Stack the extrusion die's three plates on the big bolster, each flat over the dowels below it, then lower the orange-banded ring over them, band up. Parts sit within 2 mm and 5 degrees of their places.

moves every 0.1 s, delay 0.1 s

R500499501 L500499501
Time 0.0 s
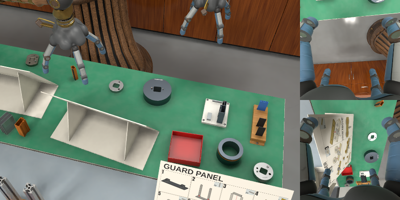C553 R430741479500600500590500544195t500390679i609500679m500609679r391500679e333682518 L558752541500600500410500456195t500610679i610500679m500390679r390500679e600694636

B501502499
B503506496
B507512493
B511519490
B514526486
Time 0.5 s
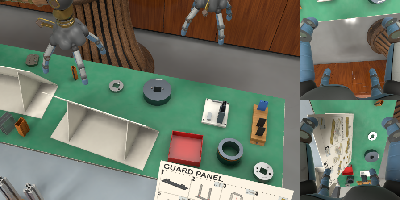C553 R431741479500600500590500543195t500390679i609500679m500609679r391500679e335682519 L559751539500600500410500457195t500610679i610500679m500390679r390500679e603694634

B517531483
L501500502 B520536480
B523541477
B526545474
B528549472
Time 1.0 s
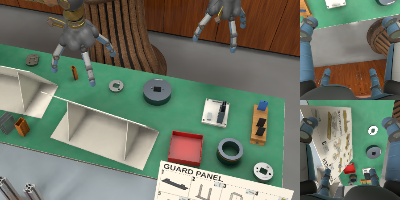C553 R439741478500600500593500536195t500390679i609500679m500609679r391500679e346682525 L573751528500600500407500464195t500610679i610500679m500390679r390500679e621694621

B530553470
B532556468
B533558467
B534559467
B535560466
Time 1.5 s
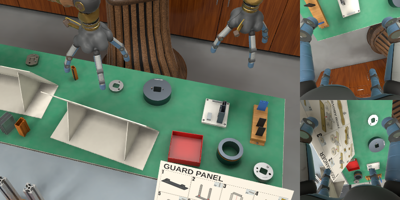C553 R452742474500600500597500524195t500390679i609500679m500609679r391500679e364682533 L591752508500600500403500476195t500610679i610500679m500390679r390500679e649694595

B535561465
B535561465
B534560466
B533558467
B532556468
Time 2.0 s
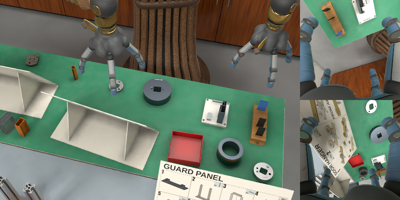C553 R466741469500600500599500511195t500390679i609500679m500609679r391500679e386682539 L607752485500600500401500489195t500610679i610500679m500390679r390500679e677694563

B531553470
B529550472
B526547474
B523542476
B521537478
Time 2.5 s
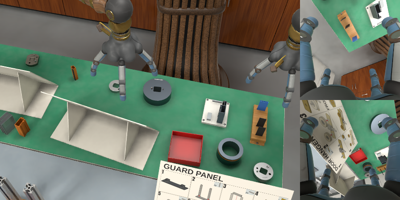C553 R477742463500600500600500500195t500390679i609500679m500609679r391500679e406682541 L619752463500600500400500500195t500610679i610500679m500390679r390500679e697694532

B518532482
B515526485
B511520488
B508515492
B504509496
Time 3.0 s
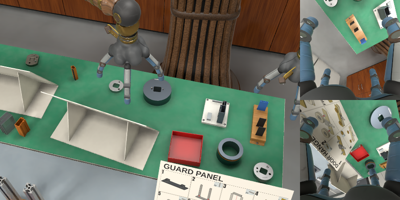C553 R482742460500600500600500494195t500390679i609500679m500609679r391500679e417682542 L624752451500600500400500506195t500610679i610500679m500390679r390500679e707694514

hold
hold
hold
hold
hold
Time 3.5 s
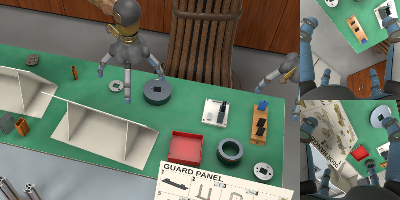C553 R482741460500600500600500493195t500390679i609500679m500609679r391500679e418682542 L624751451500600500400500507195t500610679i610500679m500390679r390500679e708694512

hold
hold
hold
R500499502
hold
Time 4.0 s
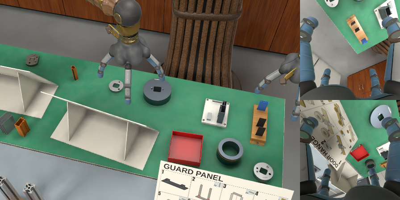C553 R482741460500600500600500493195t500390679i609500679m500609679r391500679e418682542 L624752450500600500400500507195t500610679i610500679m500390679r390500679e708694512

R498500503 L500502499500502500500t500496500i495500500m500504500r505500500
R493503507 L498508492500506500500t500490500i490500500m500510500r510500500
R484507513 L495517484500511500500t500488500i488500500m500512500r512500500
R473513520 L491528473500519500500t500490500i489500500m500511500r511500500
R464517526e482511534 L489537465499525500500t500494500i489500500m500511500r511500500e474513481
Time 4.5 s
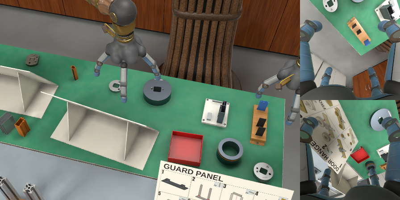C553 R477744464500600500600500493195t500390679i609500679m500609679r391500679e416684546 L623757445500600501402500520177t500598679i598500679m500402679r402500679e705696509

R459519530e480511541 L488541461499527500500t500495500i489500500m500511500r511500500e471512480
R457520533e482513544 L488543459499528500500t500495500i489500500m500511500r511500500e467513479
R457521534e484514545 L488545459499529500500t500493500i489500500m500511500r511500500e464518481
R457520533e487512545 L489547461498529501500t500492500i489500500m500511500r511500500e462518481
R457521533e490512544 L490549463498528501500t500492500i489500500m500511500r511500500e461517483
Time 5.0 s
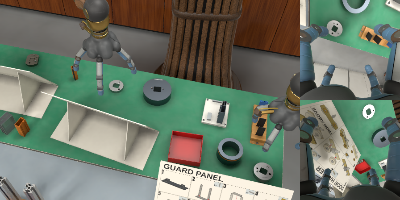C553 R454756481500600500600500494195t500390679i609500679m500609679r391500679e405690571 L615781422500600502426499568150t500588679i582500679m500418679r418500679e688703499

R458520533e492511544 L492550466498527500500t500491500i489500500m500511500r511500500
R458520533e495512542 L493550472498524500500t500491500i495500500m500505500r505500500
R457520533e497510542 L495545481497518500500t500491500i496500500m500505500r505500500
R457520533e499509540 L499534490497510500500t500491500
R459519533e501509537 L501521497498505500500t500500499i494500500m500505500r505500500
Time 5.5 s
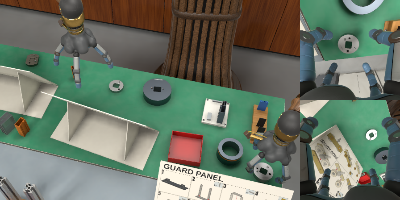C553 R429768499500600500600500494195t500390679i609500679m500609679r391500679e402697598 L611808407501600502462499592125t500574679i571500679m500430679r430500679e668713492

R463518531e502507533 L501509500t500494499i486500498m500514498r514500498
R468515525e502505526 Lt500497500i500500499m500500499r499500500
R477511518 Li504500500m500496500r496500500
R487506511 Lm500493501
R495501505
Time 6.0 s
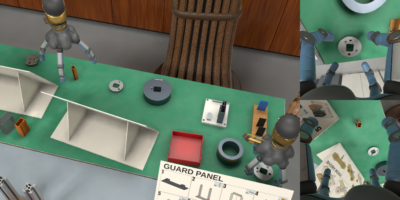C553 R412777513501600500600499493195t500390679i609500679m500609679r391500679e403701617 L611812406501600500464500593116t500569679i567500678m500433678r433500679e665716492

hold
hold
R501499501
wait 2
R502498502 L501498502
L502498502
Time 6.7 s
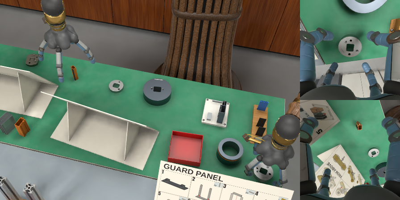C553 R411777514500600500600500493195t500390679i609500679m500609679r391500679e403701618 L611812406500600500464500593118t500569679i568500679m500432679r431500679e665716492

hold
hold
hold
L500507501t500495500i496500500m500504500r504500500
L500515501t500490500i490500500m500510500r510500500
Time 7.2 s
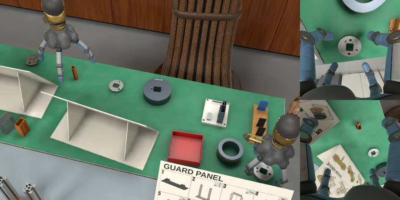C553 R411777514500600500600500493195t500390679i609500679m500609679r391500679e403701618 L611812406500600500464500593117t500569679i568500679m500432679r431500679e666716492

L501519502t500488500i488500500m500512500r512500500
L501518501t500488500i488500500m500512500r512500500
L501514501t500488500i488500500m500512500r512500500
L501507501t500488500i488500500m500512500r512500500
Lt500488500i488500500m500512500r512500500
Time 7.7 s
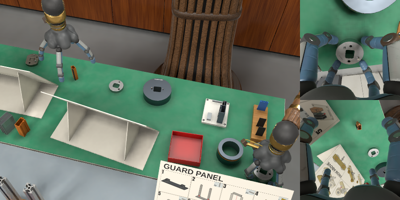C553 R411777514500600500600500493195t500390679i609500679m500609679r391500679e403701618 L611821406500600500464500593083t500550679i552500679m500448679r448500679e662721493

Lt500494500i495500500m500506500r505500500
Lt500500499i499500500m500501500r501500500
Lt500491496i489500496m500513495r511500496
Lt500483493i477500491m500524490r522500491
L500498501t500477491i469500487m500532486r531500487
L500490502
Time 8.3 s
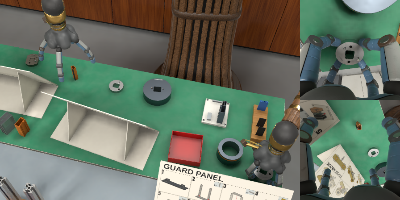C553 R411777514500600500600500493195t500390679i609500679m500609679r391500679e403701618 L611822407500600500464500593070t500544678i545500678m500454679r455500678e662722493

L498480504500501500500i470500487
L489468510500504500500m500532486e507483497
L479459518500509501500
L471459525500515500500
L466464529500520500500
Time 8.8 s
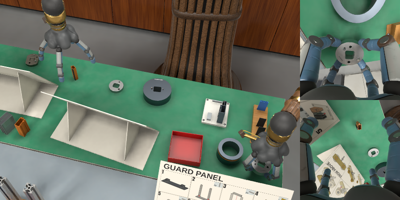C553 R412777514500600500600500493195t500390679i609500679m500609679r391500679e403701618 L606810411500600500471500596069t500543678i544500678m500455679r456500678e667716493

L463468531501525500500e497485495
L462470532501529500500e493484493
L461472534501532501500e490485492
L461474535501534500500e488487493
L460475535501534500500e484487492
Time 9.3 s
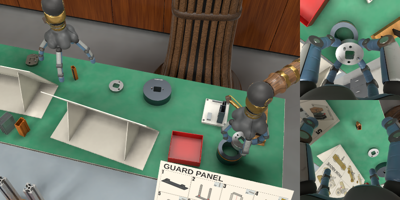C553 R411777514500600500600500493195t500390679i609500679m500609679r391500679e403701618 L585794428500600499520501598069t500543678i544500678m500455679r456500678e668707491

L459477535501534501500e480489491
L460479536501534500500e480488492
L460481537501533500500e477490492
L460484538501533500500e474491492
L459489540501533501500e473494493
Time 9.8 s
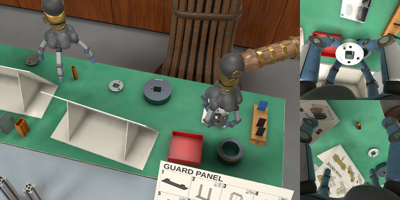C553 R411777514500600500600500493195t500390679i609500679m500609679r391500679e403700618 L563783448501600499576500565069t500543678i544500678m500455679r456500678e659701487

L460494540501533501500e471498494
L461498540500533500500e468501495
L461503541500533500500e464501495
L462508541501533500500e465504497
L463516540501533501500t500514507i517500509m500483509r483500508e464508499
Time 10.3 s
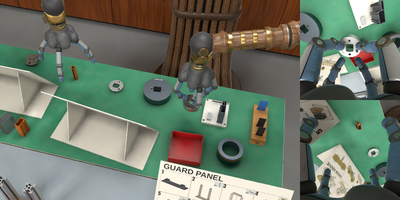C553 R411777514500600500600500493195t500390679i609500679m500609679r391500679e403701618 L540781470501600499600499506030t500527672i524500670m500477670r476500671e643699484

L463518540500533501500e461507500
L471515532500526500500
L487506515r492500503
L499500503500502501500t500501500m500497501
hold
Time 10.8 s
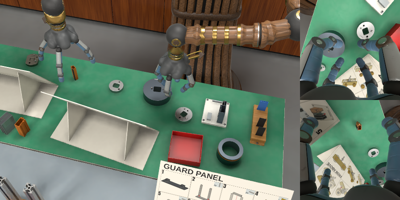C553 R411777514500600500600500493195t500390679i609500679m500609679r391500679e403701618 L524789487501600500591499458060t500540679i540500679m500461679r460500678e627702484

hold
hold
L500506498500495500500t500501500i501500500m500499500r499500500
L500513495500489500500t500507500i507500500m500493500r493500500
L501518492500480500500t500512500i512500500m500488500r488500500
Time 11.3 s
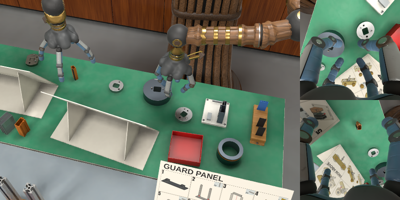C553 R411777514500600500600500493195t500390679i609500679m500609679r391500679e403701618 L524790487500600500592500461062t500541679i541500679m500459679r459500679e627703484

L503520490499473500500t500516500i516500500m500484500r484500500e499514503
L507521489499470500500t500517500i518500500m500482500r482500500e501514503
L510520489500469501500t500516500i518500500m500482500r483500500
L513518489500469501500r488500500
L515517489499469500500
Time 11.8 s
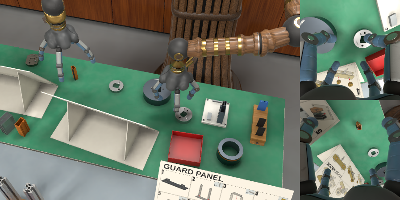C553 R411777514500600500600500493195t500390679i609500679m500609679r391500679e403701618 L526801481500600500600499510106t500563679i562500679m500438679r438500679e629711486

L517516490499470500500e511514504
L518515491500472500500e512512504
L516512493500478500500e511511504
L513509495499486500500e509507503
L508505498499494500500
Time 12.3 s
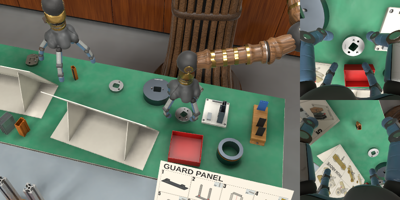C553 R411777514500600500600500493195t500390679i609500679m500609679r391500679e403701618 L534810475500600501580499560117t500568679i569500679m500431679r432500679e636719488

hold
L501499501500500500500
L501499501
L501501501t500497500i497500500m500503500r503500500
L502507501t500491500i492500500m500508500r508500500
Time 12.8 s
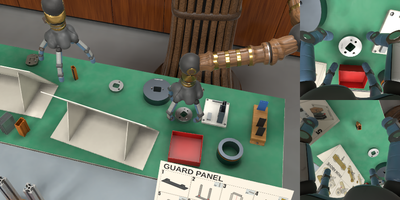C553 R411777514500600500600500493195t500390679i609500679m500609679r391500679e403701618 L536812474500600500576500564117t500568679i569500679m500431679r432500679e638720489

L502514501t500488500i488500500m500512500r512500500
L502518501t500488500i488500500m500512500r512500500
L501518501t500488500i488500500m500512500r512500500
L501513501t500488500i487500500m500513500r512500500
L501507501t500488500i487500500m500513500r512500500
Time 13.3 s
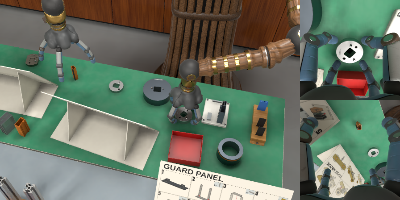C553 R411777514500600500600500493195t500390679i609500679m500609679r391500679e403701618 L537820474500600500577499564084t500551679i553500679m500447679r447500679e637724490

Lt500497499i496500499m500504499r504500499
L501500501t500491497i487500496m500513496r513500496
Lt500483493i477500490m500524490r523500490
Lt500478491i470500487m500531487r529500488
hold
L501497501t500480492
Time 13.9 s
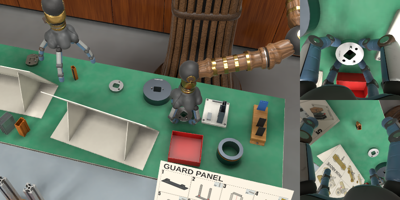C553 R411777514500600500600500493195t500390679i609500679m500609679r391500679e403701618 L537822474500600500577500564069t500543678i545500678m500455678r456500678e637726491

L500490501
L499481502500502500500e498489496
L493470506500509500500e494481493
L484460512500515501500e488479492
L475458520500521501500e479478492
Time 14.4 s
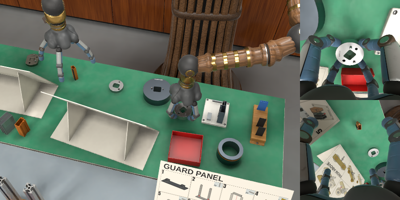C553 R412777514500600500600500493195t500390679i609500679m500609679r391500679e403700618 L534813476500600500582500557069t500543678i544500678m499455678r456500678e636721489

L469461526500525500500e470478493
L466468533500526500500e465480495
L467476537500526500500e464485498
L469490541500526500500e463494502
L470503541500525500500e464501505
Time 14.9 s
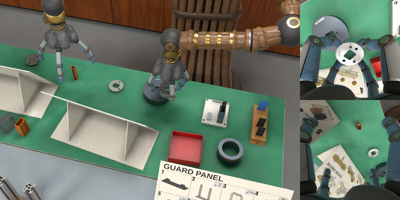C553 R411777514500600500600500493195t500390679i609500679m500609679r391500679e403701618 L517797493500600500599500512069t500543678i544500678m499455678r456500678e622711486

L478516532500521500500e470508507
L487523520500516500500e480512507
L495521509500509501500e490511505
L499514503500503501500e496507503
L501505500
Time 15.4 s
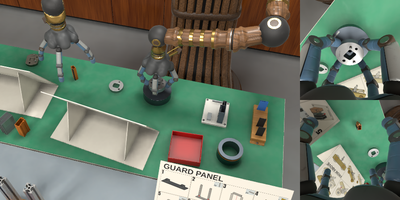C553 R411777514500600500600500493195t500390679i609500679m500609679r391500679e403701618 L508807505501600500598499482069t500543678i544500678m499455678r456500678e609714489

hold
hold
hold
L502497501i472501488m501529487
L502499501500501500500
L502502501
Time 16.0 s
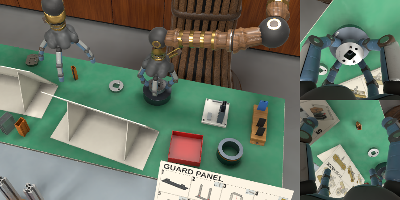C553 R411777514500600500600500493195t500390679i609500679m500609679r391500679e403701618 L508809505500600500598500481069t500543678i544500678m500455678r456500678e609715490

L501504501
L501505501
L501504501
hold
hold
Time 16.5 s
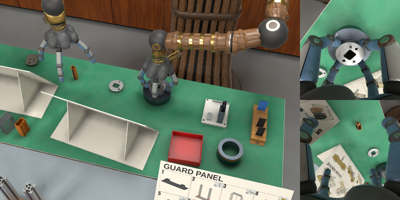C553 R411777514500600500600500493195t500390679i609500679m500609679r391500679e403701618 L508812505500600500598499481069t500543678i544500678m500455678r456500678e609717490

hold
R497498509500503500500t500505500i495500500m500495500r505500500 L502499501t500490496i485501495m501515495r514500495
R491497518500506500500t500511500i489500500m500489500r511500500 Lt500500501i499500500m500501500r501500500
R482497531500511500500t500511500i489500500m500489500r511500500 L501498501t500501500i501500500m500499500r499500500
R476499538500515500500t500509500i489500500m500489500r511500500e505487535 Lt500502500i501500500m500499500r499500500
R479501530500513500500t500506500i489500500m500489500r511500500e500458521 Lt500502499i501500499m500499499r499500499
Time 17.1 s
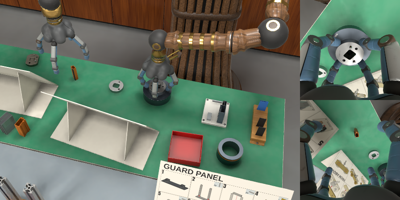C553 R406777524500600500598500481177t500402679i598500679m500598679r402500679e405701626 L508812505500600500598499481073t500545679i547500679m500453679r454500678e608717490

R486501518500508500500t500505500i489500500m500489500r511500500e497444505 Lt500502500i502500500m500498500r498500500
R489500511500506500500t500506500i489500500m500489500r511500500e498452498 Lt500509500i509500500m500492500r491500500
R489500511500506500500t500507500i489500500m500489500r511500500e501464498 Lt500514501i514500501m500486501r484500501
R488502513500506500500t500508500i489500500m500489500r511500500e501472498 Lt500513500i513500500r486500500
R488502513500506500500t500508500i489500500m500489500r511500500e502477499 Lt500508500i509500500m500492500r492500500
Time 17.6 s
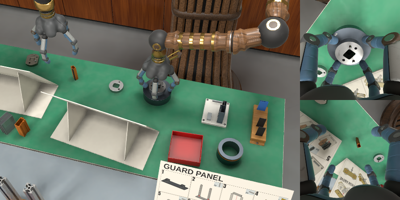C553 R397778533500600501594500465149t500412679i581500679m500581679r419500679e405677632 L508812505500600500598500481094t500557679i556500679m500443679r442500679e609717490

R487500513499506500500t500509500i489500500m500489500r511500500e502477497 Li504500500m500496500r497500500
R476509518500511500500t500509500i496500500m500496500r504500500e502481498
R461516525500517500500t500509500i496500500m500496500r504500500e502485499
R453524527500520500500t500509500e500496497 L501493501
R452528525500521501500t500501499i492500499m500492499r508500499e498512499 L502484501
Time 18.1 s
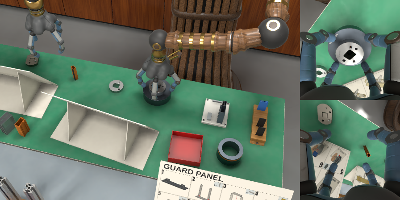C553 R382784543501600500583500445125t500426679i571500679m500571679r429500679e406665632 L508811505500600500598500481105t500563679i562500679m500438679r437500679e609717490

R455532522500521501500t500500499i499500500m500499500r501500500e496526499 L510473500
R458536521500521501500t500503500i497500500m500497500r503500500e495533496 L520465501
R463538518500518501500t500504500i503500500m500502500r498500500e495534492 L534464501
R470539515500514501500i502500500m500502500r498500500e496535491 L548470501
R482532509500509502500e497529491 L555476500
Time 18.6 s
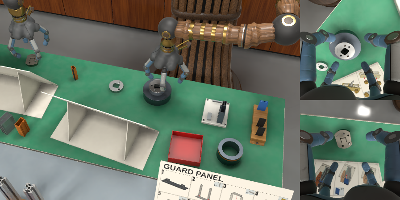C553 R358804555502600500557499418117t500431679i567500679m500567679r433500679e405677631 L519795505500600499598500481105t500563679i562500679m500438679r437500679e618710486

R493524504500505502500e498522492 L557480500
R500513501e499513495 L558483500e553488500
L559485500e553488504
L559487500501500499500e555487507
L559488501e556488511
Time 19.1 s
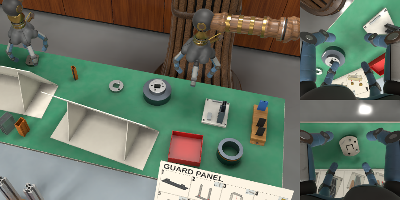C553 R355813557500600500552500414118t500431679i569500679m500569679r431500679e404686629 L550786504499600499598501481105t500563679i562500679m500438679r437500679e650702485

L559488500e556488515
L560490500e556487519
R501500501 L560492499e556487523
L560493498e556488528
L560494499e556489533
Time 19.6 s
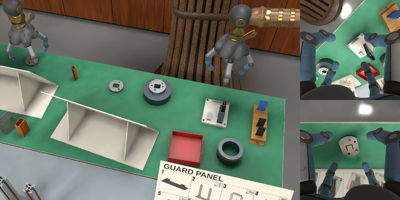C553 R355814557500600500552500414118t500431679i569500679m500569679r431500679e404686629 L583780503499600499598501481105t500563679i562500679m500438679r437500679e683695495

L560494499e552486536
L556494500e548484537
L551495500
L539496500
L526498501
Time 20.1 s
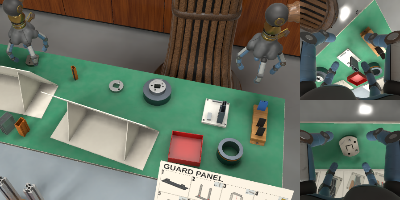C553 R355813557500600500552500414118t500431679i569500679m500569679r431500679e404686629 L613777501499600500598500481105t500563679i562500679m500438679r437500679e713688516

L514499500
hold
hold
hold
hold
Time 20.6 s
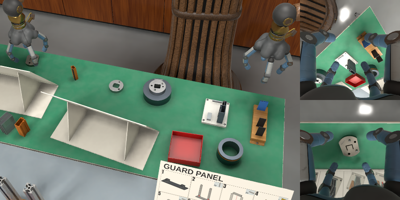C553 R355814556500600500552500414118t500431679i569500679m500569679r431500679e404687629 L618777501500600500598500481105t500563679i562500679m500438679r437500679e718687521

hold
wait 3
R501505501t500504500i496500500m500496500r504500500
R500512501t500510500i490500500m500490500r510500500
R500515501t500512500i488500500m500488500r512500500
R500515501t500512500i488500500m500488500r512500500
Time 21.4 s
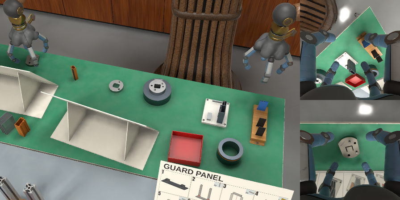C553 R355816557500600500552500414110t500435679i565500679m500565679r435500679e404689629 L618777501500600500598500481105t500563679i562500679m500438679r437500679e718687521

R501511501t500512500i488500500m500488500r512500500
R501506501t500512500i488500500m500488500r512500500
Rt500512500i488500500m500488500r512500500
Rt500512500i487500500m500487500r513500500
Rt500499500i487500500m500491500r513500500
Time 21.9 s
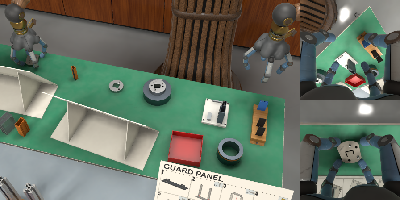C553 R354822557500600500552500414073t500454679i547500679m500547679r453500679e404693628 L618777501500600500598500481105t500563679i562500679m500438679r437500679e718687521

Rt500505498i495500498m500493497r504500498
Rt500514494i485499493m500481492r515501493
R501498501t500523491i475499487m499472487r525502487
R502490500t500525490i471498486m499468485r529501486e499491498
R504479500i472498487r527502488
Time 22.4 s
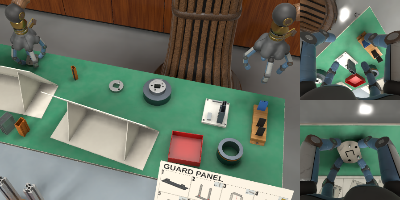C553 R355822557500600500552500414069t500456679i540501678m501544679r460499678e404693628 L618777501500600500598500481105t500563679i562500679m500438679r437500679e718687521

R515466496i473497487r525502488
R528458492t500523490m497468485r525503489e501467508 Le500500499
R540457489500501500500e502463506
R547460487e503465504
R551465485500501499500i473496487r524504489e503469500
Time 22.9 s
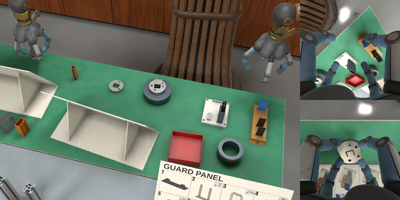C553 R366805553499600500551501414068t500456679i540502678m502544679r461498677e405677631 L618777501500600500598500481105t500563679i562500679m500438679r437500679e718687521

R552467484e503470497
R553469483500501499500e502475492
R555471483500502499500i473495487m496468485e502477491
R557477483e501481486
R558484483500501499500e499487482
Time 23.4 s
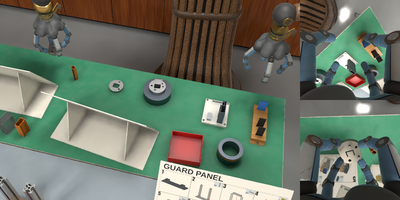C553 R394788543499600500549501413068t500456679i540501678m502544679r461499677e407661630 L618777501500600500598500481105t500563679i562500679m500438679r437500679e718687521

R560491481500502499500e497493475
R561497481i473494487m495468485r524505489e495500471
R560500481500501499500e494506468
R560501482500502499500e494509464
R561503482e494512460
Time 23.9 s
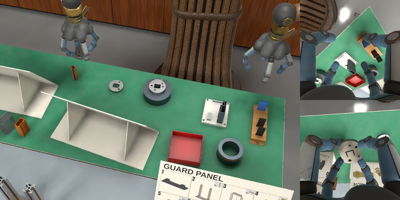C553 R426785532499600501546501411068t500456679i540501678m502544679r461499677e405657617 L618777501500600500598500481105t500563679i562500679m500438679r437500679e718687521

R560504482499501499500e496515456
R560504483e499518451
R560505483500501499500i473493487m494468485r524506489e500521449
R560505482500502499500e504523444
R559506482e508525442
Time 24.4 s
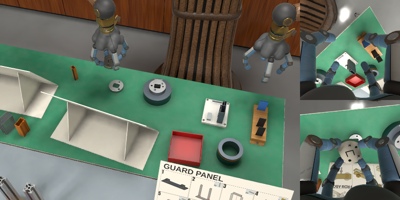C553 R459788521500600500544500410068t500456679i540501678m502544679r461499677e403666592 L618777501500600500598500481105t500563679i562500679m500438679r437500679e718687521

R559507483500501499500e513528440
R559508483e517529439 Le500500499
R559510482499501500500i473492487r524507489e522529438
R557512483499501500500e526531441 Le498500499
R548514487e526528452
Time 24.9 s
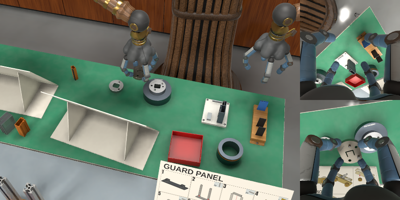C553 R492794510500600500541501409068t500456679i540501678m502544679r461499677e410681558 L618777501500600500598500481105t500563679i562500679m500438679r437500679e718687521

R537516490e523526464
R520514495i473491487m493468485r524507490e514520481
R507511499e505512494
R500505502e501505500
Re500500500
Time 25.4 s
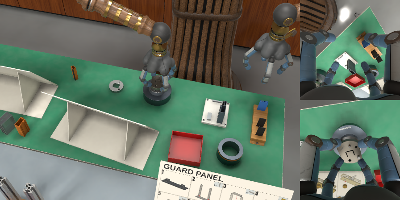C553 R508803505500600500541501409068t500456679i540501678m502544679r461499678e419693542 L618777501500600500598500481105t500563679i562500679m500438679r437500679e718686521

hold
Ri473491487m492467485r524508489
R500498500500501500500
hold
R500499501500502500500
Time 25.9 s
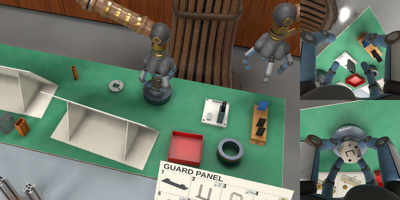C553 R508803505500600500540500408068t500456679i540500678m502544679r461499678e419693542 L618777501500600500598500481105t500563679i562500679m500438679r437500679e718686521

R499500501500505500500
R499502500500506500500
R500504500
R500506501t501523490i473490487m491468485
R500505501
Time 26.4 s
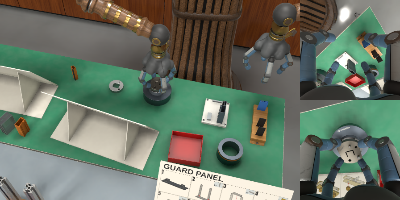C553 R508805505500600500534500406068t500456679i540500678m502544679r461499678e419696542 L618777501500600500598500481105t500563679i562500679m500438679r437500679e718686521

R500503501
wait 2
Rt500512496i486496495m496483494r512504496
R500499501t500499500i499500500m500499500r501500500
Ri501500500m500501500r499500500
Rt500499500i501500500m500501500r499500500
Rt500499500i501499500m499501500r498501500
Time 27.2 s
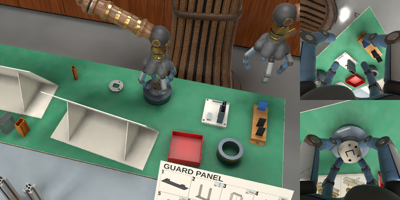C553 R508807505500600500534500406072t500454679i542501679m502546679r459498678e419697543 L618777501500600500598500481105t500563679i562500679m500438679r437500679e718687521

Rt500498500i502499500m499502500r498501500
Rt500491500i511499500m499508500r488501500
R500498501t500487499i518499499m499513499r483501500
R500490501t500484500i520500500m499516500r480501501
R499481501t500490500i513500500m499512500
R490471503r492500500e493476508
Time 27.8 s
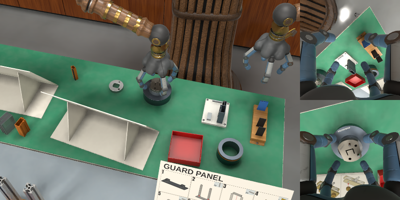C553 R508804505500600500534500406103t500438679i561500679m501561679r440500679e419696543 L618777501500600500598500481105t500563679i562500679m500438679r437500679e718687521

R478464505
R462470508
R449483511e476474548
R443499512e478483551
R443512512e483493547
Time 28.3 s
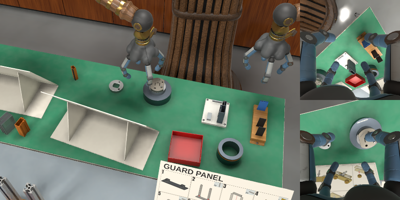C553 R489790509500600500534500406110t500436679i564500679m500565679r435500679e410681559 L618777501500600500598500481105t500563679i562500679m500438679r437500679e718686521

R447524511e487502540
R453532511e491510532
R462537509e494517522
R472538506e497521513
R485531504e500520503
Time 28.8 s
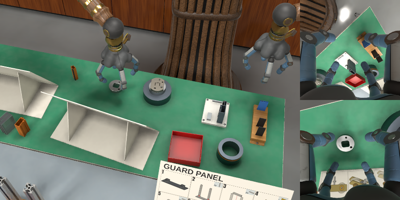C553 R463807515501600501534500406110t500435679i564500679m500565679r435500679e403683581 L618777501500600500598500481105t500563679i562500679m500438679r437500679e718687521

R495521502e501516498
R500510501e501508496
hold
hold
hold
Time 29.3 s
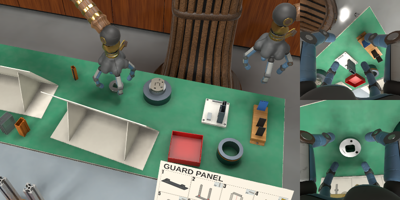C553 R460815515500600500534500406110t500435679i564500679m500565679r435500679e403689582 L618777501500600500598500481105t500563679i562500679m500438679r437500679e718686521

R501505501t500503500i497500500m500497500r503500500
R502510501t500509500i492500500m500491500r508500500
R502513501t500512500i488500500m500488500r512500500
R501512500t500512500i488500500m500487500r512500500
R500509500t500512500i488500500m500487500r512500500
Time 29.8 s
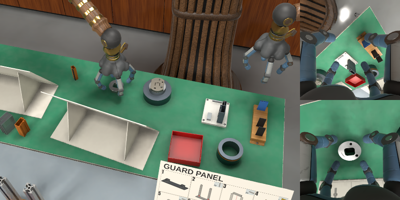C553 R460820515500600501534500406091t500445679i556500679m500556679r444500679e403692582 L618777501500600500598500481105t500563679i562500679m500438679r437500679e718686521

R501504501t500512500i488500500m500487500r512500500
R501501501t500512500i488500500m500487500r512500500
Rt500506500i490500500m500494500r511500500
Rt500500499i495500500m500499499r501500500
Rt500506498i494500498m500492497r506500498
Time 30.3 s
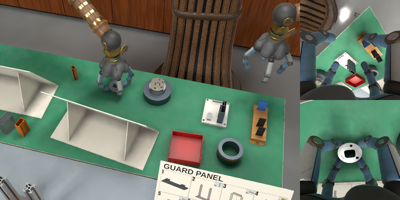C553 R460822515500600500534500406065t500457679i541500680m500542679r457500680e403695581 L618777501500600500598500481105t500563679i562500679m500438679r437500679e718686521

Rt500514495i484500493m500480492r517500493
R500498501t500522491i474500487m500471487r528500487
R501489501t500523490i470500486m500468485r531500486
R503478500r531500486
R512464499500498500500m500468485e500476493
R521453497500497500500e502469486
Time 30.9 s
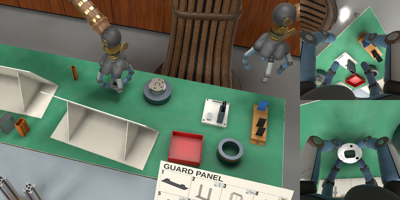C553 R461816515500600500534500406061t500460679i540500678m500541679r459500679e403692582 L618777501500600500598500481105t500563679i562500679m500438679r437500679e718686521

R532450495500496500500
R541453493500494500500
R548459491500494500500
R553467490500494500500e517489453
R558481490500494500500e522500445
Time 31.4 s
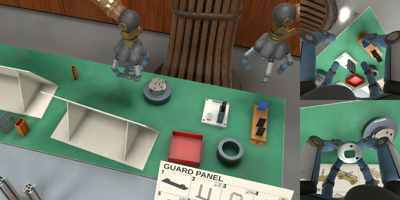C553 R482791510500600500543500410061t500460679i540500678m500541679r459500679e406678570 L618777501500600500598500481105t500563679i562500679m500438679r437500679e718686521

R559496490500495500500e525512443
R549513492500495500500
R535524494500496500500
R519524498500498499500
R506517501
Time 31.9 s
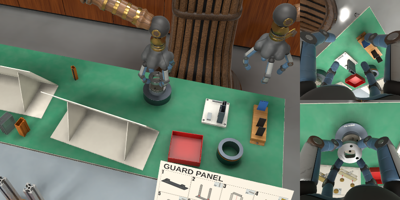C553 R508796505499600500551501414061t500460679i540500678m500541679r459500679e418686543 L618777501500600500598500481105t500563679i562500679m500438679r437500679e718686521

R500508502
R499501501
hold
hold
hold
hold
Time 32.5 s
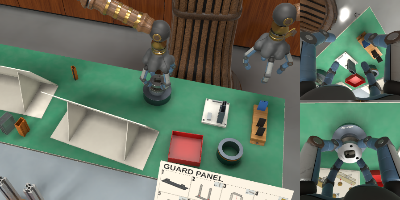C553 R508800505500600500551500414061t500460679i540500678m500541679r459500679e419690542 L618777501500600500598500481105t500563679i562500679m500438679r437500679e718686521

hold
R499499501
hold
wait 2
R501499501500499500500
R501500502500498500500
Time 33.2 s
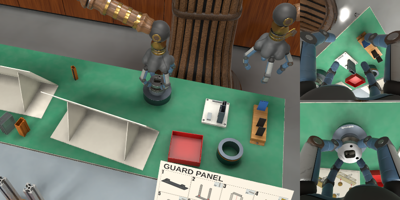C553 R508800505500600500551500414061t500460679i540500678m500541679r459500679e419690542 L618777501500600500598500481105t500563679i562500679m500438679r437500679e718686521

R500503502i471498486r531500485
R500506502
R500506501
R500504501e503501496
R500501501
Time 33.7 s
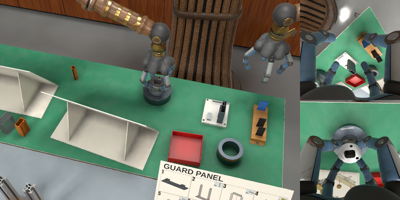C553 R508803505500600500552500415061t500460679i540500678m500541679r459500678e419692542 L618777501500600500598500481105t500563679i562500679m500438679r437500679e718686521

hold
L500499501
hold
R500501501t500517493i478499490m500476490r524500490
R500500501t500506498i492500497m500491497r508500497
Rt500499500i501500500m500501500r499500500
R500499501t500499500i501500500m500501500r499500500
Rt500498500i501500500m500501500r499500500
Rt500498500i502500500m500501500r498500500
Rt500494500i505500500m500505500r495500500
Rt500489500i512500500m500512500r489500500
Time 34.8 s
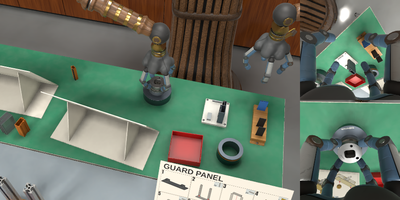C553 R508803505500600500553500415067t500457679i543500679m500543679r456500679e419691541 L618777501500600500598500481105t500563679i562500679m500438679r437500679e718686521

R501498501t500486500i515500500m500515500r485500500
R501490501t500484500i518500500m500517500r483500500
R502481499t500483500i518500500m500517500r482500500
R508470492t500483500i518500500m500518500r482500500
R517463482500499500500t500483500i518500500m500518500r482500500e513478480
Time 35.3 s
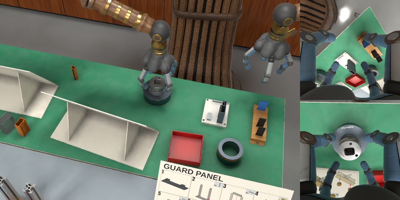C553 R508799505500600500552500415107t500436679i563500679m500563679r436500679e419689541 L618777501500600500598500481105t500563679i562500679m500438679r437500679e718686521

R528466471500497500500r489500500
R537473462500496500500
R541480457500495500500
R542485456500494500500e542498459
R542488457500494500500e542497462
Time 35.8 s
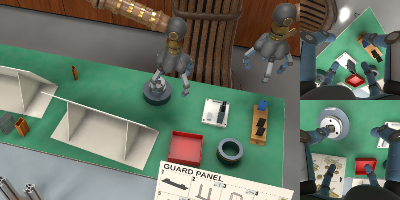C553 R524783487500600500557500418142t500419679i580500679m500581679r420500679e432682525 L618777501500600500598500481105t500563679i562500679m500438679r437500679e718686521

R542489457499494500500e544500465
R542493457499494500500e545505468
R542498457499494499500e546510471
R542501456499494499500e549510473
R542506457498494500500e550511476
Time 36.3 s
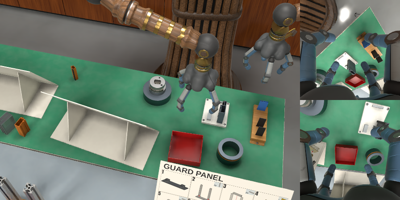C553 R547778462500600501567501425142t500419679i581500679m500581679r420500679e457682505 L618777501500600500598500481105t500563679i562500679m500438679r437500679e718686521

R541513458498494500500e552516479
R539519460498494500500e554520482
R537527462498494499500e553523486
R534534465498494499500
R528538470498496500500
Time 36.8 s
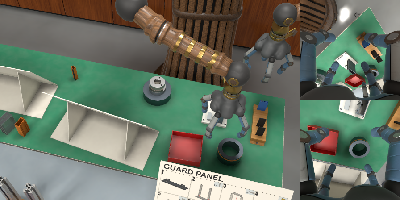C553 R570787438500600502575501434142t500419679i581500679m500581679r420500679e486691494 L618777501500600500598500481105t500563679i562500679m500438679r437500679e718686521

R521539477498497500500
R511533487e529522501
R502523495e514514502
R498512499e504507502
Re502504501
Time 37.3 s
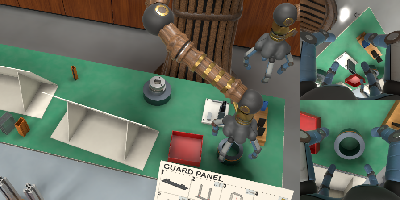C553 R581805427499600502578501438142t500419679i581500679m500581679r420500679e505703492 L618777501500600500598500481105t500563679i562500679m500438679r437500679e718686521

hold
hold
R499507502t500504500i497500500m500498500r502500500
R499514502t500509500i492500500m500493500r508500500
R499518502t500512500i488500500m500489500r511500500
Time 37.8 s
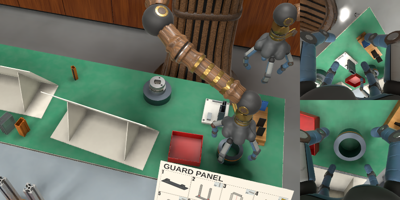C553 R580808427500600500578501438141t500420679i580500679m500581679r420500679e505705492 L618777501500600500598500481105t500563679i562500679m500438679r437500679e718686521

R498517501i488500500m500489500r511500500
R498513502t500508500i488500500m500489500r512500500
R499506501t500511500i488500500m500488500r512500500
R499501501t500512500i488500500m500488500r512500500
Rt500512500i490500500m500488500r511500500
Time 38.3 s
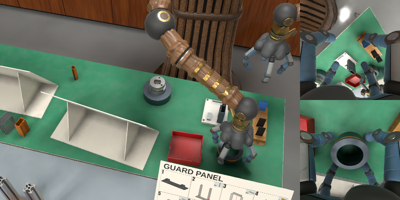C553 R580816427500600501578501438110t500436679i563500679m500565679r437500679e507710493 L618777501500600500598500481105t500563679i562500679m500438679r437500679e718686521

Rt500506498i491500498m500491498r510500498
Rt500512496i480500495m500481495r520500495
Rt500520493i470500490m500471490r530500490
R499497501t500520494i469500490m500470490r531500490
R499490501t500520494r531500489
R497479502e496488498
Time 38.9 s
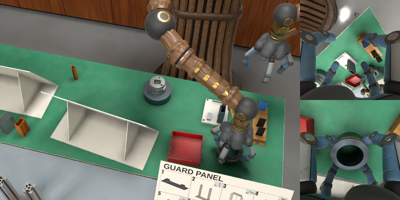C553 R580816427500600500578501438092t500445678i556500678m500556679r444500679e507710494 L618777501500600500598500481105t500563679i562500679m500438679r437500679e718686521

R490463506e482478497
R481447511t500519494m500471491r530499490e471472496
R472445516e461472500
R467448521e457471503
R463454526i471499490m500472491e453473508
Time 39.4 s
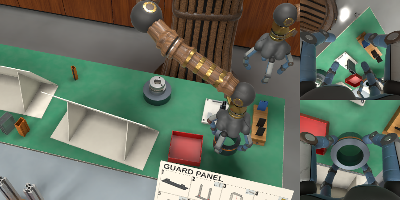C553 R573798431500600500578500438092t500445678i555500678m500556679r444500679e493698493 L618777501500600500598500481105t500563679i562500679m500438679r437500679e718686521

R461458530e453475511
R460464534e454474514
R461469538e453478518
R461472541e454484521
R460477543e455484524
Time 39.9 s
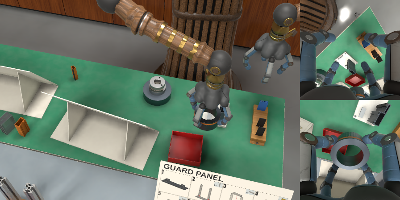C553 R552780449500600499578500438092t500445678i555500678m500556679r444500679e465684501 L618777501500600500598500481105t500563679i562500679m500438679r437500679e718686521

R460483545e459486525
R460487546e458490529
R461491547e460489531
R462496548e461492533
R463501548e464496534
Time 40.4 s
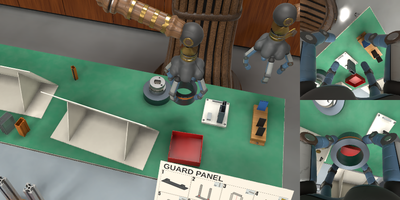C553 R531774473500600499578500438092t500445678i555500678m500556679r444500679e440677518 L618777501500600500598500481105t500563679i562500679m500438679r437500679e718687521

R464506548e466498535
R466513546e469503535
R469518543e472507534
R476523534e481514525
R485523523e488512515
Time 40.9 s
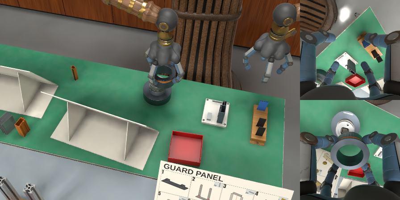C553 R512781499500600500578500438092t500445678i555500678m500556679r444500679e421678538 L618777501500600500598500481105t500563679i562500679m500438679r437500679e718687521

R493519512e497514505
R498511504e501509498
R501502501e502502497
Re502498496
hold
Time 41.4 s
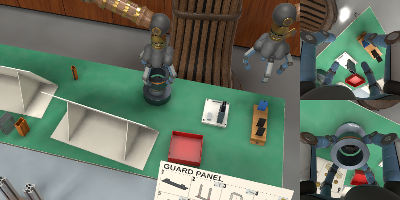C553 R508792505500600500578500438092t500445678i555500678m500556679r444500679e418684543 L618777501500600500598500481105t500563679i562500679m500438679r437500679e718686521

R500495501
R500496501
R500501501
R501506501
R501507501
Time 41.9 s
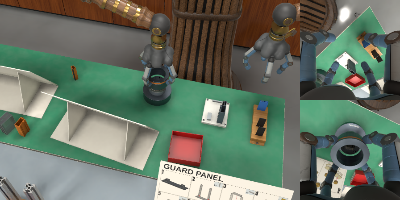C553 R507793505500600501578501438092t500445678i555500678m500556679r444500679e418685543 L618777501500600500598500481105t500563679i562500679m500438679r437500679e718686521

R501505501
R501505501
R501506501
R500507501
R500507501
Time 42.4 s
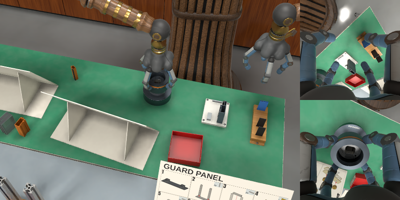C553 R508799505500600501578501438092t500445678i555500678m500556679r444500679e419690542 L618777501500600500598500481105t500563679i562500679m500438679r437500679e718686521

R500507501e501503498
R500506501e502502497
R501505501
R501503501
hold
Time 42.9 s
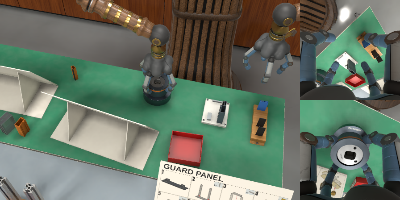C553 R508806505500600501578501438092t500445678i555500678m500556679r444500679e420694541 L618777501500600500598500481105t500563679i562500679m500438679r437500679e718686521

R500497501
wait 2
R500500501t500510497i485500496m500485496r515500496
R500499501t500501500i499500500m500499500r501500500
Rt500499500i501500500m500501500r499500500
Rt500499500i501500500m500501500r499500500
Rt500498500i501500500m500502500r498500500
Rt500498500i502500500m500502500r498500500
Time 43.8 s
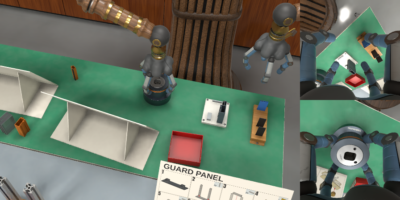C553 R508806505500600500578501438097t500442678i558500679m500558679r442500679e420694541 L618777501500600500598500481105t500563679i562500679m500438679r437500679e718686521

Rt500491500i509500500m500509500r491500500
R500498501t500486500i515500500m500513500r487500500
R500491501t500483500i517500500m500517500r483500500
R501482502t500489500m500512500
R505471502
R512462503e503478493
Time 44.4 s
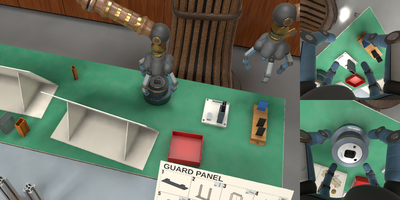C553 R508802505500600500578500438131t500424679i575500679m500575679r425500679e419692541 L618777501500600500598500481105t500563679i562500679m500438679r437500679e718686521

R525459506e511479483
R536462509500499500500e518485474
R540469509e524489471
R538475508e524494471
R529482507e521495477
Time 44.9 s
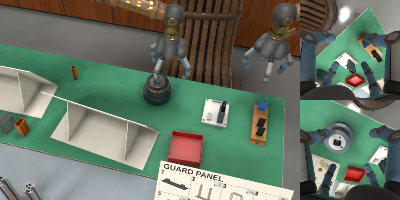C553 R522782508500600500578500438134t500423679i577500679m500577679r423500679e426682532 L618777501500600500598500481105t500563679i562500679m500438679r437500679e718686521

R519489505e514499485
R509495503e507501493
R502498502
hold
hold
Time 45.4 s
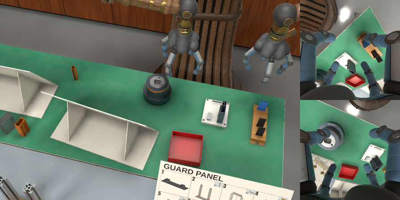C553 R532777510500600500578500438134t500423679i577500679m500577679r423500679e432680525 L618777501500600500598500481105t500563679i562500679m500438679r437500679e718687521

hold
hold
hold
hold
hold
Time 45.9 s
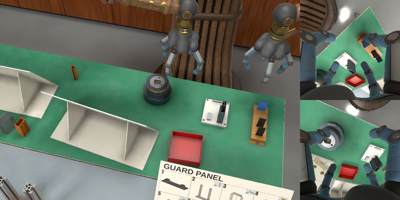C553 R531777510500600500579500438134t500423679i577500679m500577679r423500679e432680525 L618777501500600500598500481105t500563679i562500679m500438679r437500679e718686521

hold
hold
hold
hold
hold
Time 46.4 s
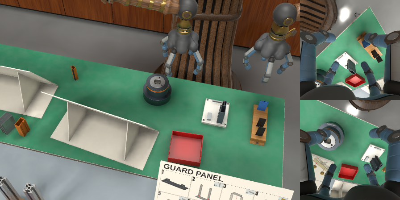C553 R531777510500600500579500438134t500423679i577500679m500577679r423500679e432680525 L618777501500600500598500481105t500563679i562500679m500438679r437500679e718686521

done
